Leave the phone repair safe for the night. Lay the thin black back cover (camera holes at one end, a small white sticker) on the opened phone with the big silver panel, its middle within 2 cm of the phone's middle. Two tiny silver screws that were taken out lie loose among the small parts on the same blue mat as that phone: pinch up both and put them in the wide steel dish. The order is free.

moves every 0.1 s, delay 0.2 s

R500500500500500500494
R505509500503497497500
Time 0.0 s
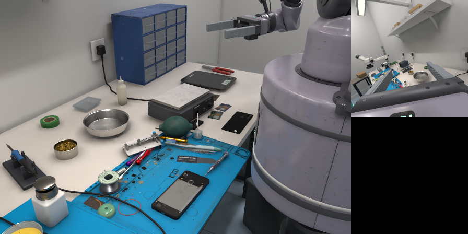C527 R536551492407507464464503593110e595478475

R512523499507493493489
R516532499509490490500
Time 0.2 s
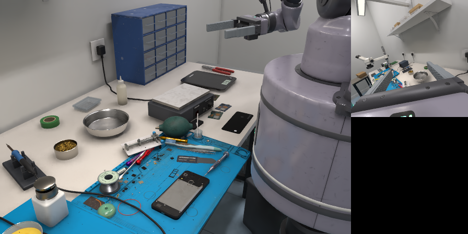C527 R537552492408509463463502593110e595479475

R518534499510490488494
R518535499510490488500
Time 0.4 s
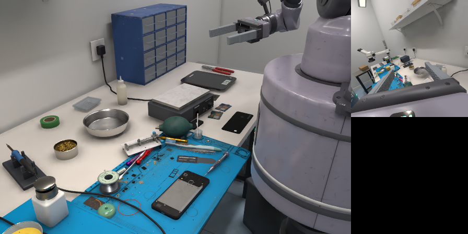C527 R540559492412518457456499590099e595481476

R519534499510489488494
R519534500511489488500
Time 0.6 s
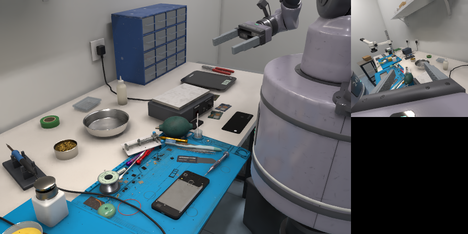C527 R544567491417529452449496586093e595483476

R518535500511490488494
R518535501511490488500
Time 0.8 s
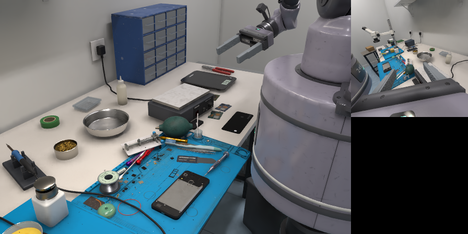C527 R548574491424539448442494581087e595485477

R518535501511489488495
R517535501510489488500
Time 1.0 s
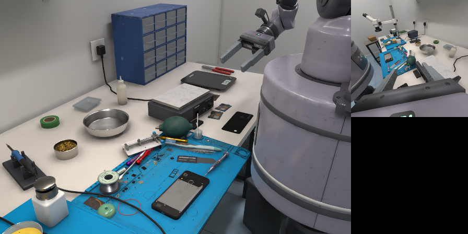C527 R552582491432550446435493576081e594487478

R516535501510489488500
R514535501511489488500
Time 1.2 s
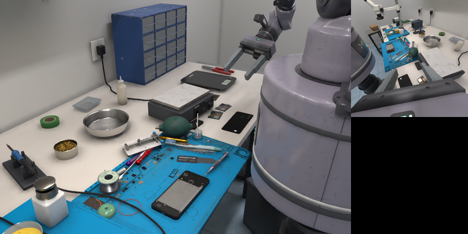C527 R556590491441559445429494570076e592488478

R513536500511489488500
R512537500510490488500
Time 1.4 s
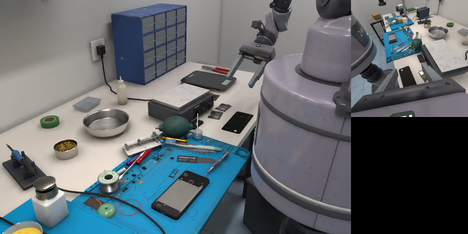C527 R559598492451568445423495563076e590490479

R511537501511490488500
R508527501509492491500
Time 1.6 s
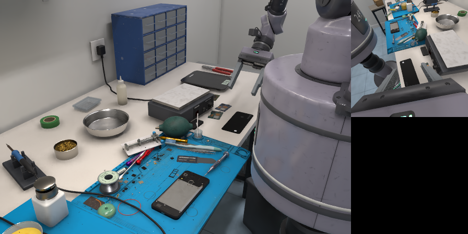C527 R562606492461575447418497557076e588491479

R503511500
hold
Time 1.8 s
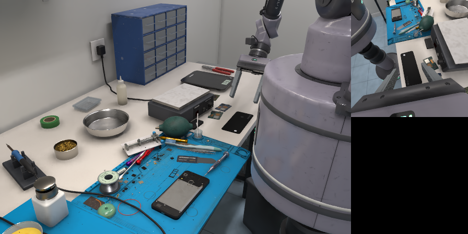C527 R564612492470581450414499551076e585492479

R500500500
hold
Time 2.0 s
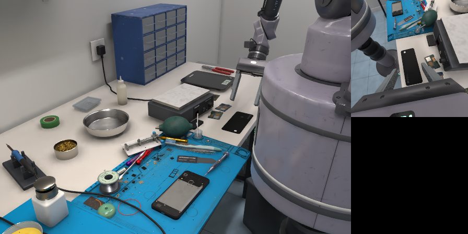C527 R564613492471582450414500550076e585492479

R496507493
R489519482500499500500
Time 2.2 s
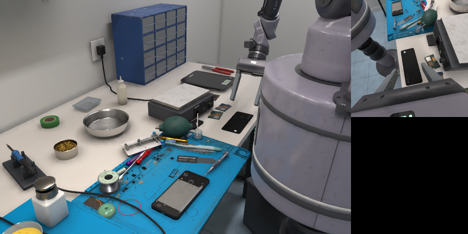C527 R564613492471582451414500550076e585492479

R486527477
R488529480
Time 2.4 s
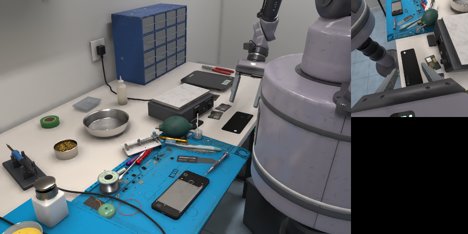C527 R562617488471582450413500550076e583493480

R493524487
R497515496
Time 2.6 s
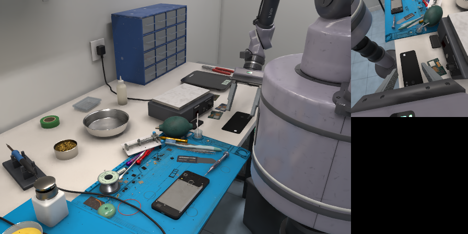C527 R559623483472582450413500549076e581497480

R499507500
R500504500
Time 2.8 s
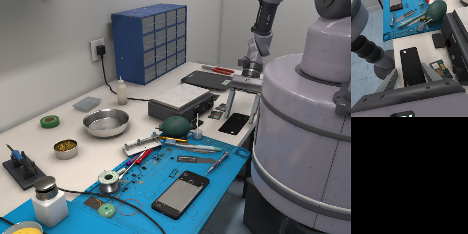C527 R558626482471582450413500550075e580499481

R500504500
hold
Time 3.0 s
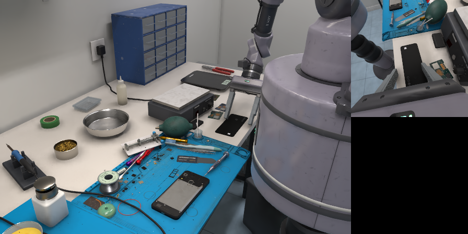C527 R558627482471582450413499550076e580500481

hold
R494498495
R484490487
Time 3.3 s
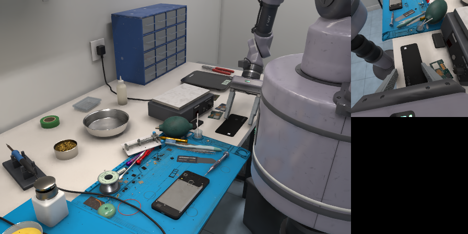C527 R558627482471582450413499550076e581500481

R482493486
R490506492
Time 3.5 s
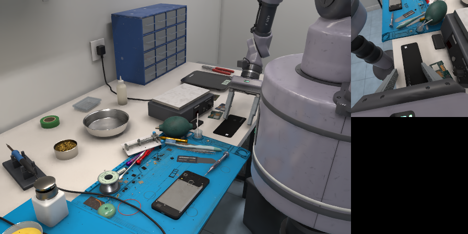C527 R555625480471582450413499550076e578497480

R497511497
hold
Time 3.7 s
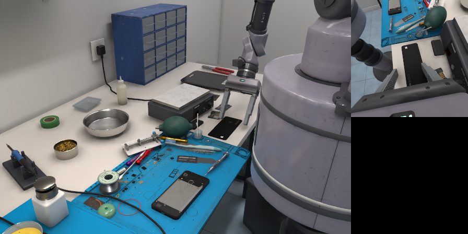C527 R553626478472582450413500550076e576497480

hold
R499501500
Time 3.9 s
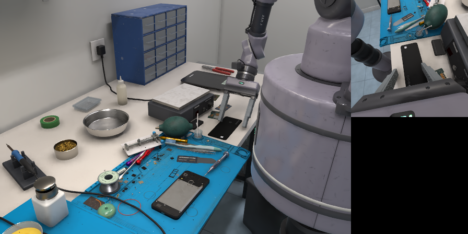C527 R552626478471582451413499550076e576497480

R499493500
R499485499
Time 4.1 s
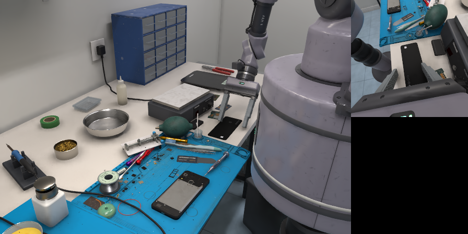C527 R552626478471582451413499550076e576497480

R495486494
R489493490
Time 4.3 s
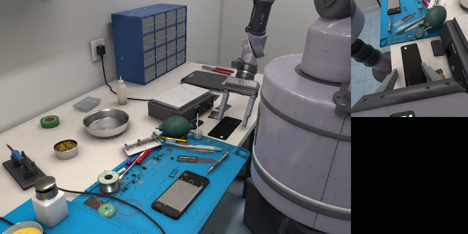C527 R552623478471582451413499550076e576494479

R485500489499501500500
R486505490
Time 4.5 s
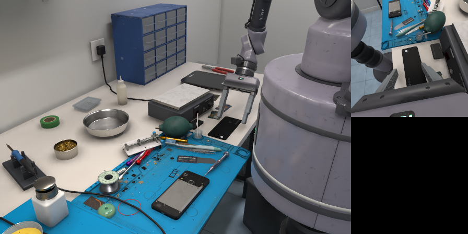C527 R550622475471582451413500550076e574492479

R492509494500501500500
R498511497
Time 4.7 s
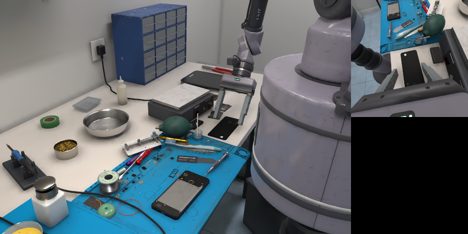C527 R547623473471582450414500550076e571493478

R500510500
R500508500
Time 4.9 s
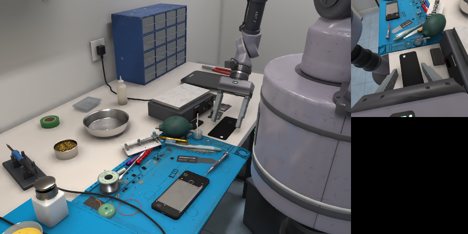C527 R546625472471582451414500551076e571495479

R500504500
hold
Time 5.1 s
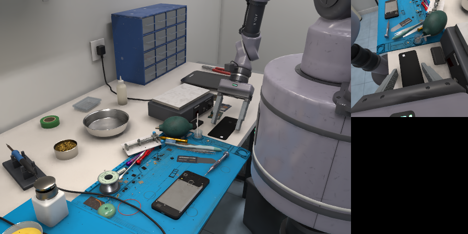C527 R546627472471582450414500551076e571496479

hold
R500502500500500500486
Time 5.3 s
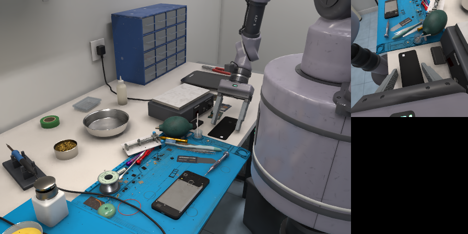C527 R546627472471582450414500551076e571496479

hold
hold
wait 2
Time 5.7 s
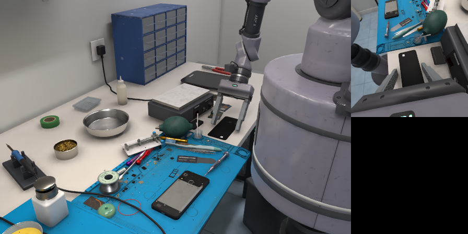C527 R546627473471582450414500551073e571496479

hold
hold
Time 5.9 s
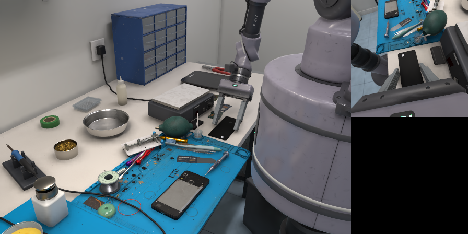C527 R546627473471582450414500551065e571496479

R500502500500500500496
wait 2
R499481497
R497461493
R492457482500500500500
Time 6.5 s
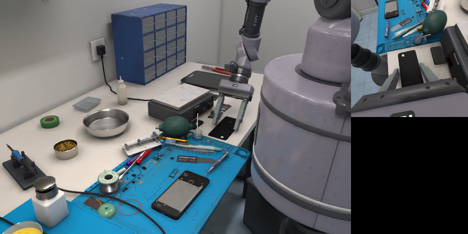C527 R546624472470582451414500551065e571493478

R486465470499501500500
R482478461
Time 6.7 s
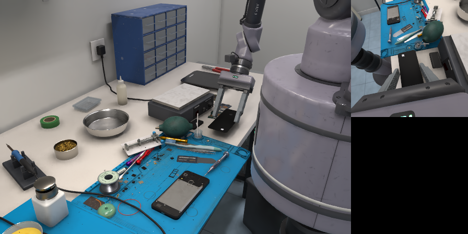C527 R544614469471582452414499551065e570483475

R479490455
R478497453
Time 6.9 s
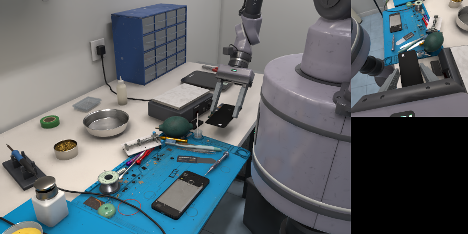C527 R540609461471582452415500552065e566476472

R478499453
R479500453
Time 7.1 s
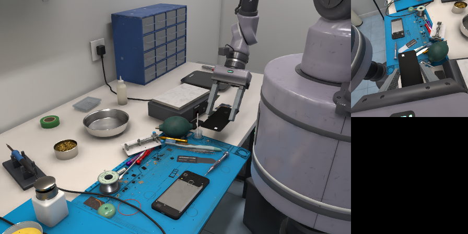C527 R536609451471582451415500552065e561474469

R479500453500501501500
R478500453
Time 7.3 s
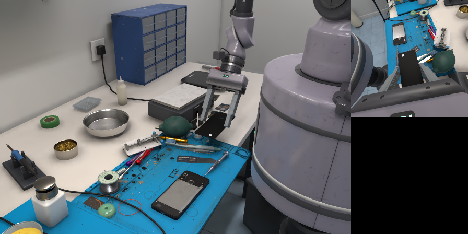C527 R531609441471582451414500552065e554473466

R478500452499501500500
R478500453
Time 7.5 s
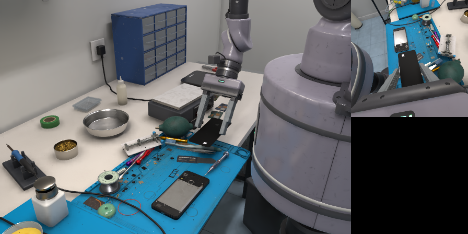C527 R526609431470582452415500552065e547473462

R478500453499501501500
R479500453
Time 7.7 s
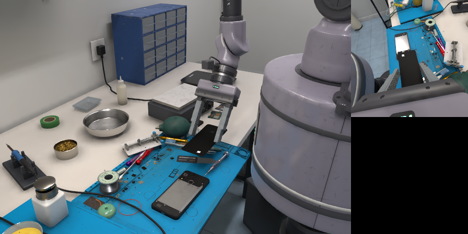C527 R521609420471582451415501553065e539473457

R479501453500501501500
R478504453
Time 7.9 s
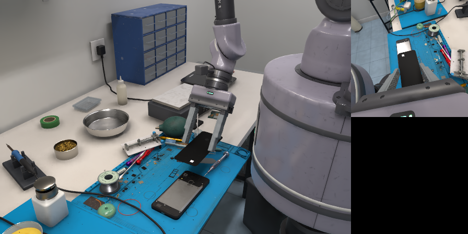C527 R517609410470582452415501553065e530474450

R479509455
R483520464499501501500
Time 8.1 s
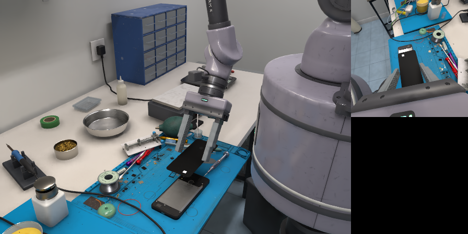C527 R512610400470583452416501554065e522475440

R488531475
R494530487
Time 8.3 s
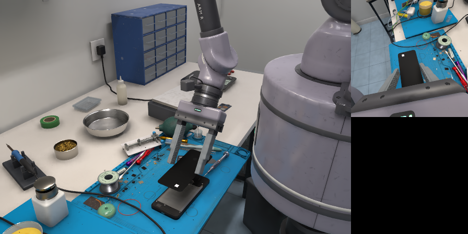C527 R508614392470582452416501554065e514480432

R498522496
R500512499
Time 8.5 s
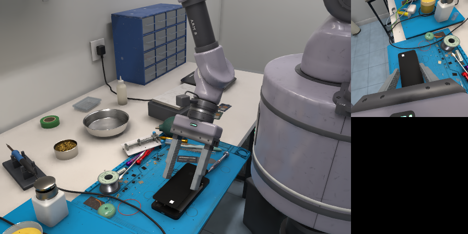C527 R507621389469582451416501554065e510488430

hold
hold
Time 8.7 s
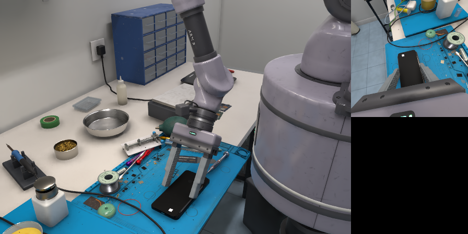C527 R507624389469582451416501554065e509491430

R500501500500500500510
R500501500500500500509
hold
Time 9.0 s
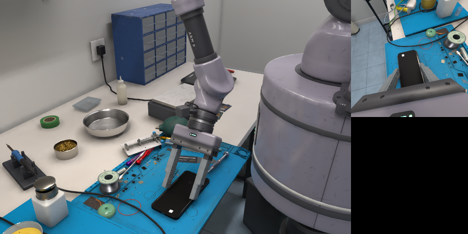C527 R507624389469582452416500554065e509491430

hold
hold
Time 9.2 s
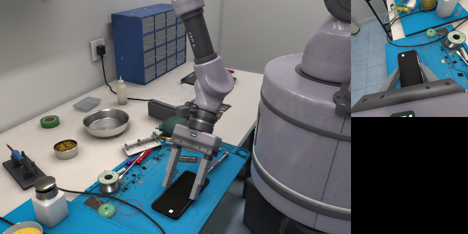C527 R507624388469582452416501554074e509491430

hold
hold
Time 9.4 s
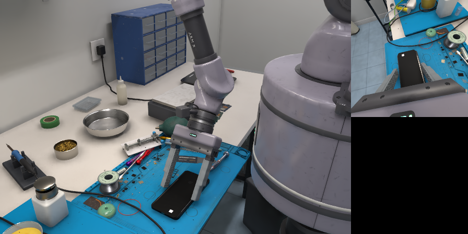C527 R507624389469582452416500554074e509491430

hold
R500495500496504495500
R499491500492507490460
R499491501492507487460
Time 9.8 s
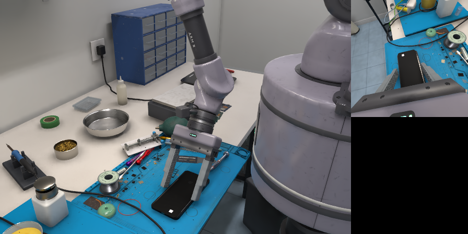C527 R507624388470582451416502555074e510490430

R499492501493506486460
R496492501496504486460
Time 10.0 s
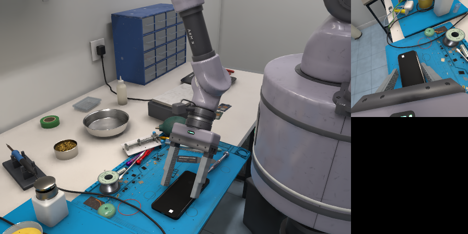C527 R507622388474581448421513559071e511488431

R495493501499502485470
R494495501502501486500
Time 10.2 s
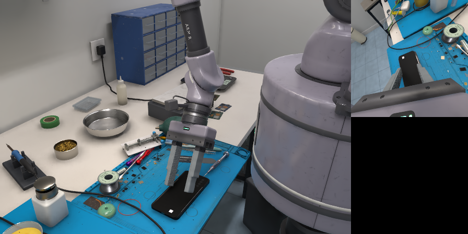C527 R506620389480581445425524562034e511485430

R493496502505501487500
R491497502507501488500
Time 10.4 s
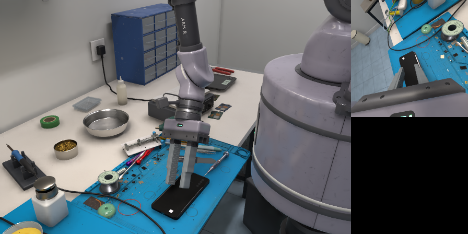C527 R505618389488583445429531562029e511482426

R490499502509502489500
R490501502511502490500
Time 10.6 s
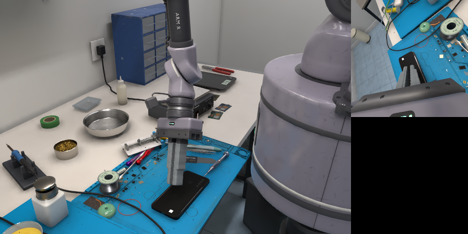C527 R503618390496586449432535564007e510479422

R489501503513503491500
R488501503514504493500
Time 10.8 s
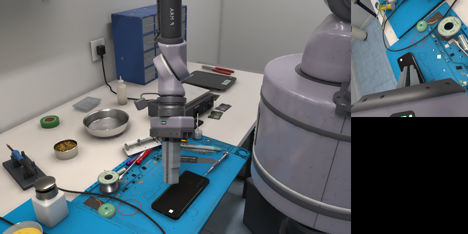C527 R501618390502589455436536568007e509477416

R489502502514505495500
R490503502513506496500
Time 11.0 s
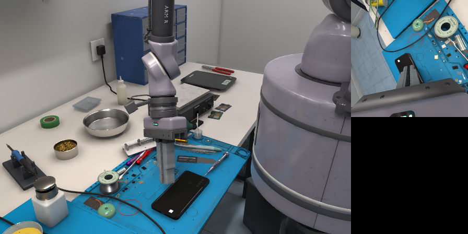C527 R498618391507593464439533572007e509476411

R489503503513507498500
R489503503513508500500
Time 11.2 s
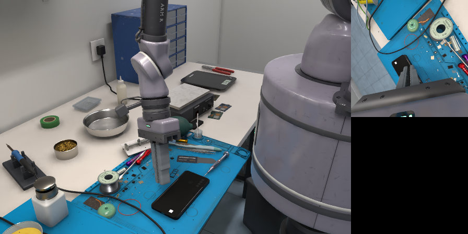C527 R496618391509596473443527578007e508475406

R489503502512509501500
R490504502511511502500
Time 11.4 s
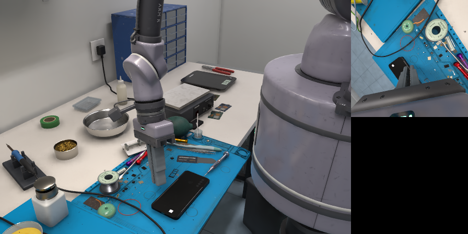C527 R494619392509598482447520583007e508475401

R490504503509512503500
R490504503508512504500
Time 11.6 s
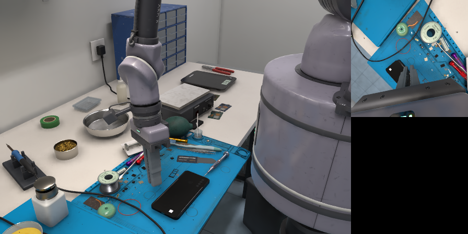C527 R491620392507599490453512588007e507475398

R491504502506512505500
R494503501503508504500
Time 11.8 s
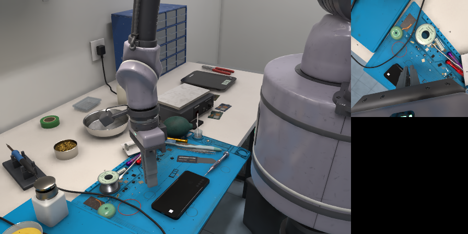C527 R489621393504600496461506592007e507476395

hold
hold
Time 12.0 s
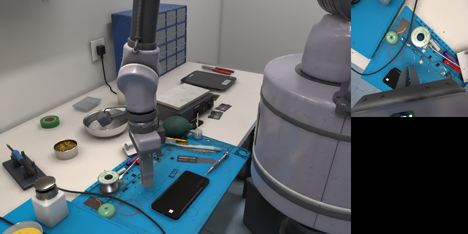C527 R487622393501600499468501595007e507476394

hold
R488507497500501500500
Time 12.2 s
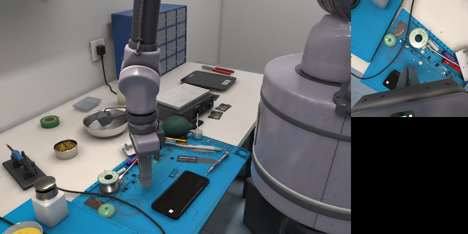C527 R487622394500600500469500595007e507476394

R478513494
R483512496500501500500
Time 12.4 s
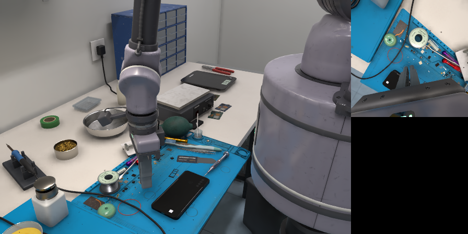C527 R486622393500600500470500595007e506478394

R494508499
R500506500
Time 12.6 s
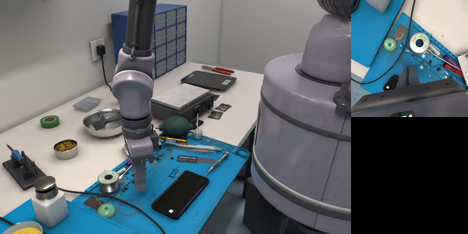C527 R481625392500600500470500596007e505481393

R500506500
hold
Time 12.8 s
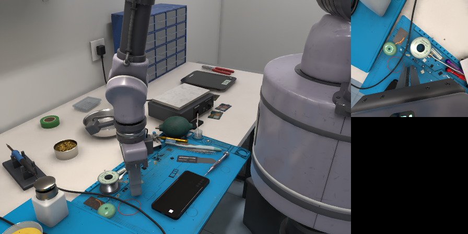C527 R481627392500600500471500596007e504483393

hold
R500501500500492500500
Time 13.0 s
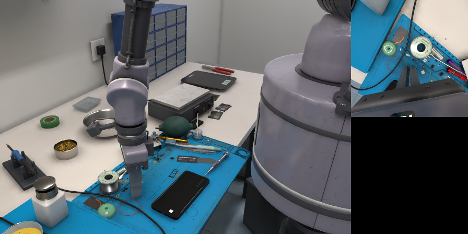C527 R481628392500600500471500596007e504483393

R501500500500484500500
R501500500500481500500
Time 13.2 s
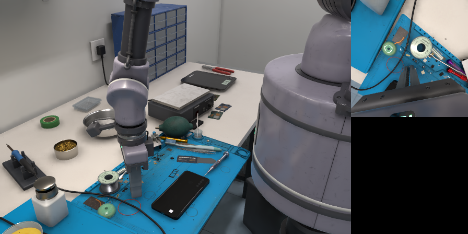C527 R481628392500600500469500595007e504483393

R502500500500481500500
R502500500500481500500
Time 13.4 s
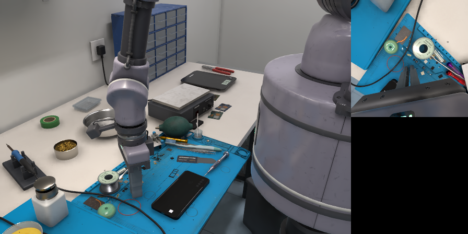C527 R481628392500600500457500590007e504483393

R501500501500482500500
R499501500500489500500
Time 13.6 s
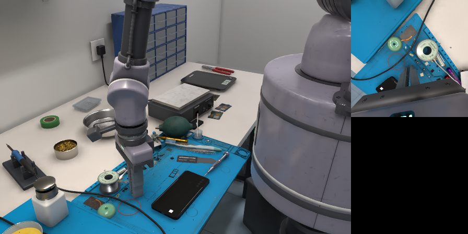C527 R481628392500600500444500583007e504483393

R497501498500496500500
hold
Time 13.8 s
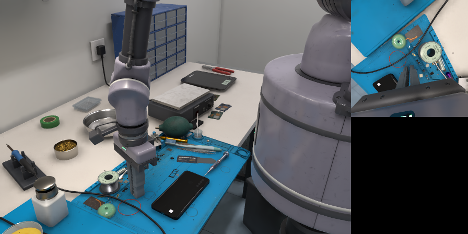C527 R482628392500600500434500575007e504483393

hold
R499502499
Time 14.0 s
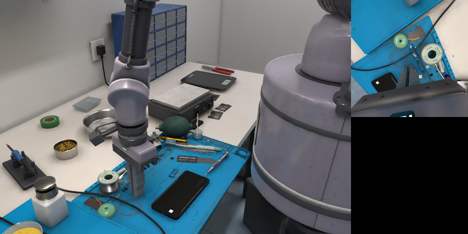C527 R481628392500600500433500574007e504483393

R499501499500500500493
hold
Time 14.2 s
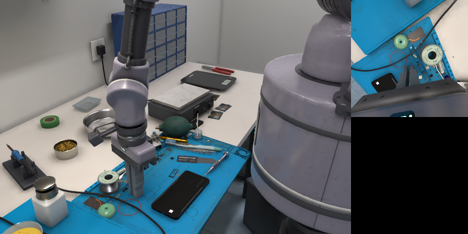C527 R481628392500600500433500574007e504483393

hold
hold
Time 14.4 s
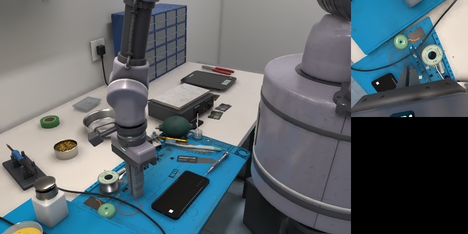C527 R481628392500600500433500574006e504483392

hold
hold
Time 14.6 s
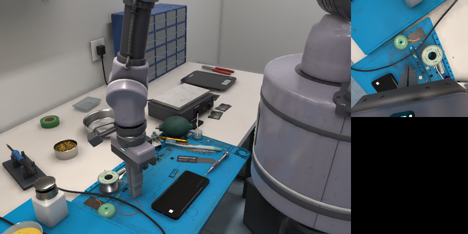C527 R481628392500600500433500574001e504483392

R500489500496502500500
R500476500492503501500
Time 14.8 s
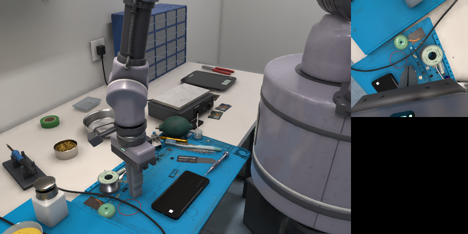C527 R481628392500600500433500574001e504483392

R500471503490503501500
R499473504490503502500
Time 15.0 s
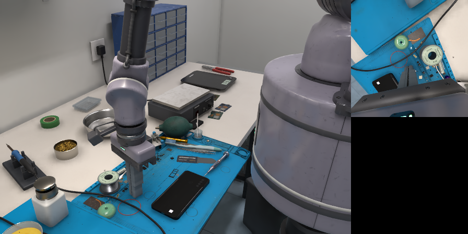C527 R481624391500600496434503575001e506479395

R497477506489504503500
R496480509489505505500
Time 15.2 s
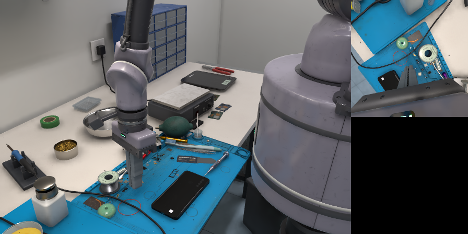C527 R481618392498599489436507576002e508474400

R495483513490506507500
R493486516491507508500
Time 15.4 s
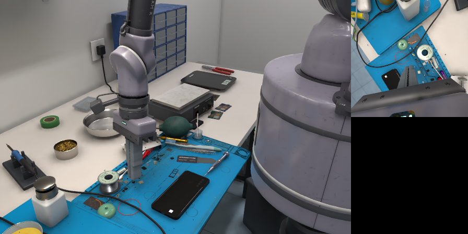C527 R480613394495598481438512578002e510470405

R491491519493508509500
R490494522495508511500
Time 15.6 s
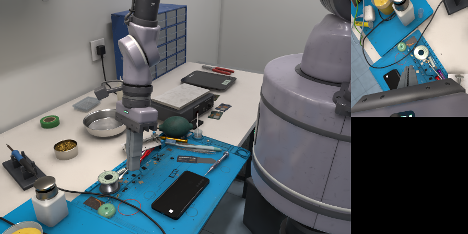C527 R479610397488596475441514580002e512468411

R488496526498508512500
R487498530501508512500
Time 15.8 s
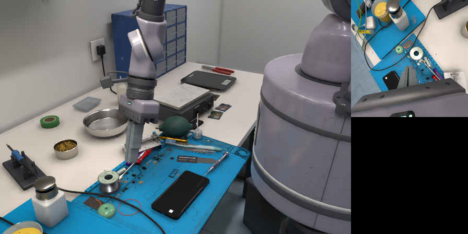C527 R477608401480594471445514583002e514468416

R484500536504508512500
R482500542506510512500
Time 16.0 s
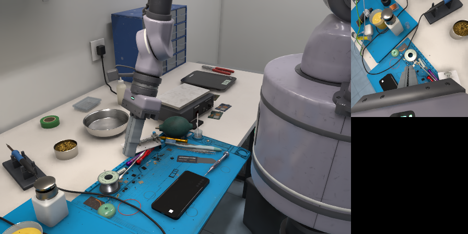C527 R474607407470591471449510586002e515468421

R480500547505512511500
R479500550503512508500
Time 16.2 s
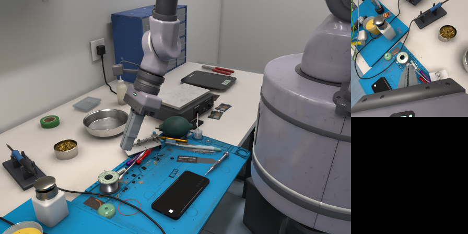C527 R471607415461589476454503589002e516470425

R478500551500512506500
R478500550498513505500
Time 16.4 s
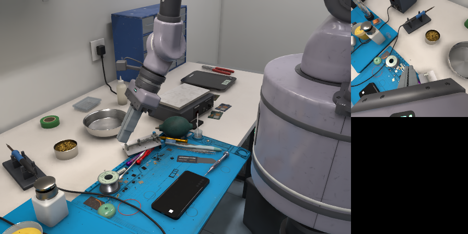C527 R467607426452586483462498593002e517472430

R478500550498512504500
R478500550499511502500
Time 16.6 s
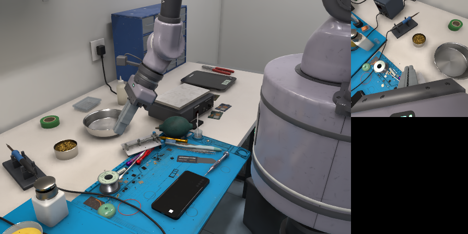C527 R462607437448584486471498596002e519474436

R478501550499511500500
R479505548500511499500
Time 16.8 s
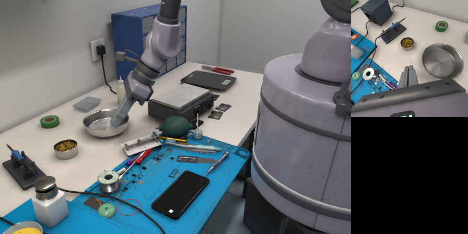C527 R457607447445583489479499598002e520477440

R481517543501511497500
R484529535501510495500
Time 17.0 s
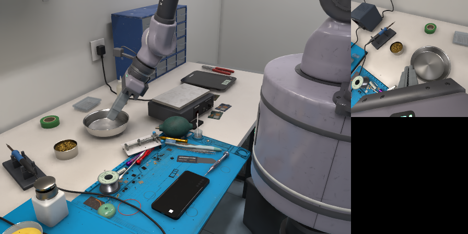C527 R453608458444583492487501599002e520481443

R489534524501508495500
R493531513501505497500
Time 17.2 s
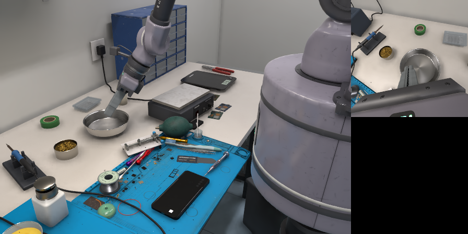C527 R449613467446584496495501600002e519489445

R496519505
R498507501501501499500
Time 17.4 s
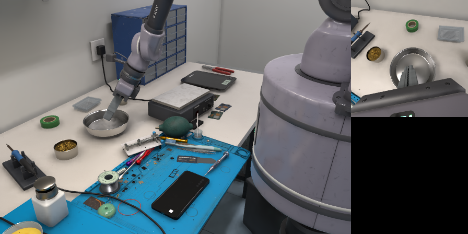C527 R448620471449586499500501600002e517496446

hold
hold
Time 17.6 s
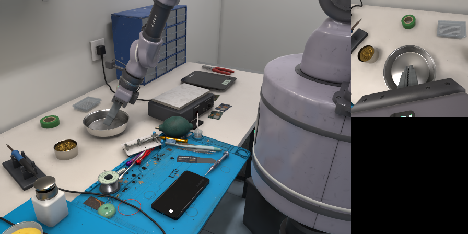C527 R447623472450586500501500600002e517498446

R500500500500500500510
hold
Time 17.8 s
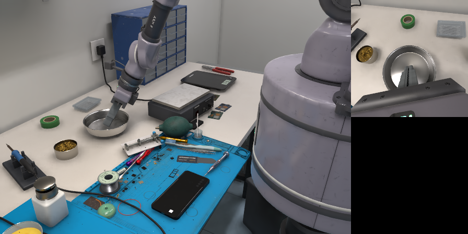C527 R447623472450587501501500600002e517498446

hold
hold
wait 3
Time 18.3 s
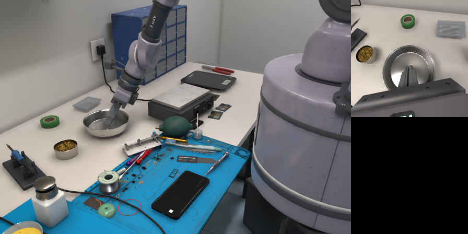C527 R447623472450587501501500600002e517498446

hold
R501498500500500500540
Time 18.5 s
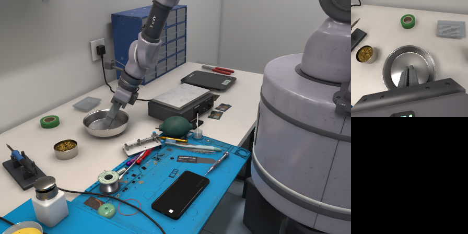C527 R447623472450587501501500600012e517498446

R507485500500500500540
R513471500500500500528
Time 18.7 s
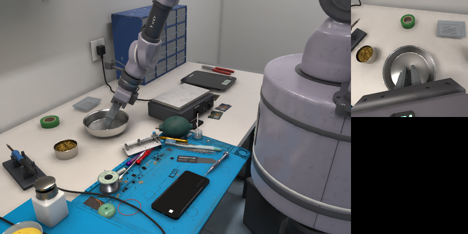C527 R447623472450587501501500600022e517497446

R516465499
R517465499
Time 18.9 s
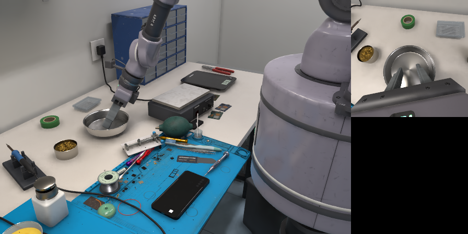C527 R449619472450587501501500600052e519491446

R517465499
R516467499
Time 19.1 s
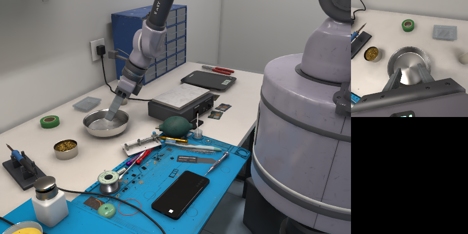C527 R452611472450586501502500600052e521483445

R510479499
hold
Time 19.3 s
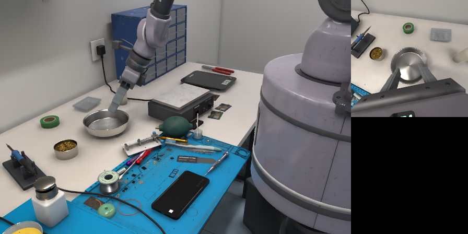C527 R456603472450586501502500600060e524475444

hold
hold
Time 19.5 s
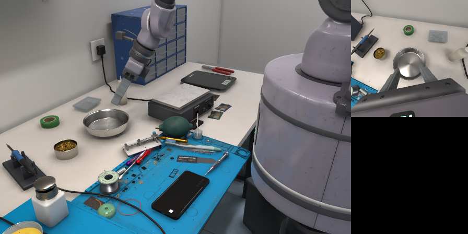C527 R458600472450586501502500600060e525474444

R501499500
hold
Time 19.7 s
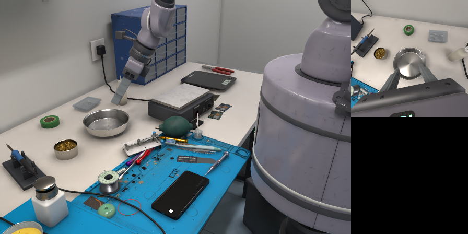C527 R458600472450587501501500600060e525474444

hold
hold
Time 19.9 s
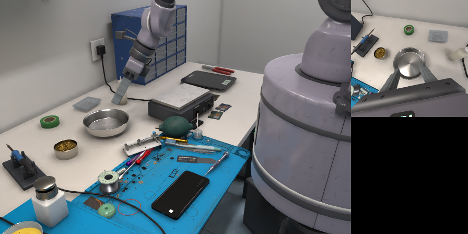C527 R458600472450587501501500600060e525473444

hold
hold
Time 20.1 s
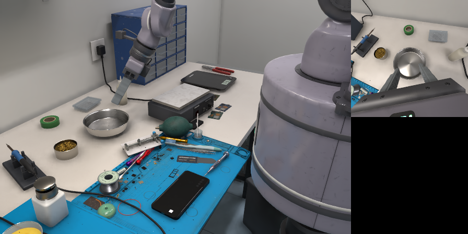C527 R458600472450587501501500600060e525473444

hold
hold
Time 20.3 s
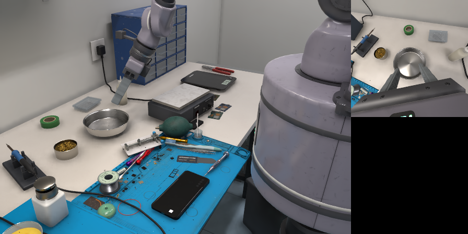C527 R458600472450587501501500600060e525473444

hold
hold
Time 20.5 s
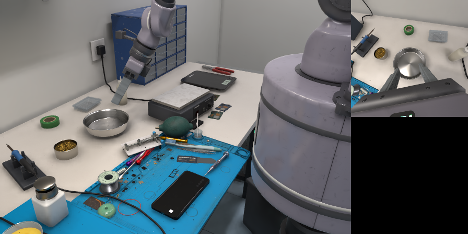C527 R458600472450587501501500600060e525473444

hold
hold
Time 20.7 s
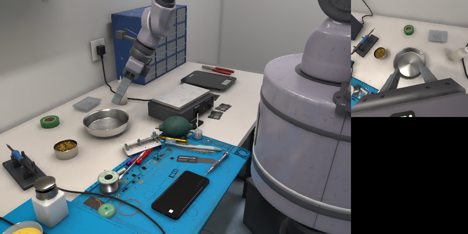C527 R458600472450587501501500600060e525473444

done
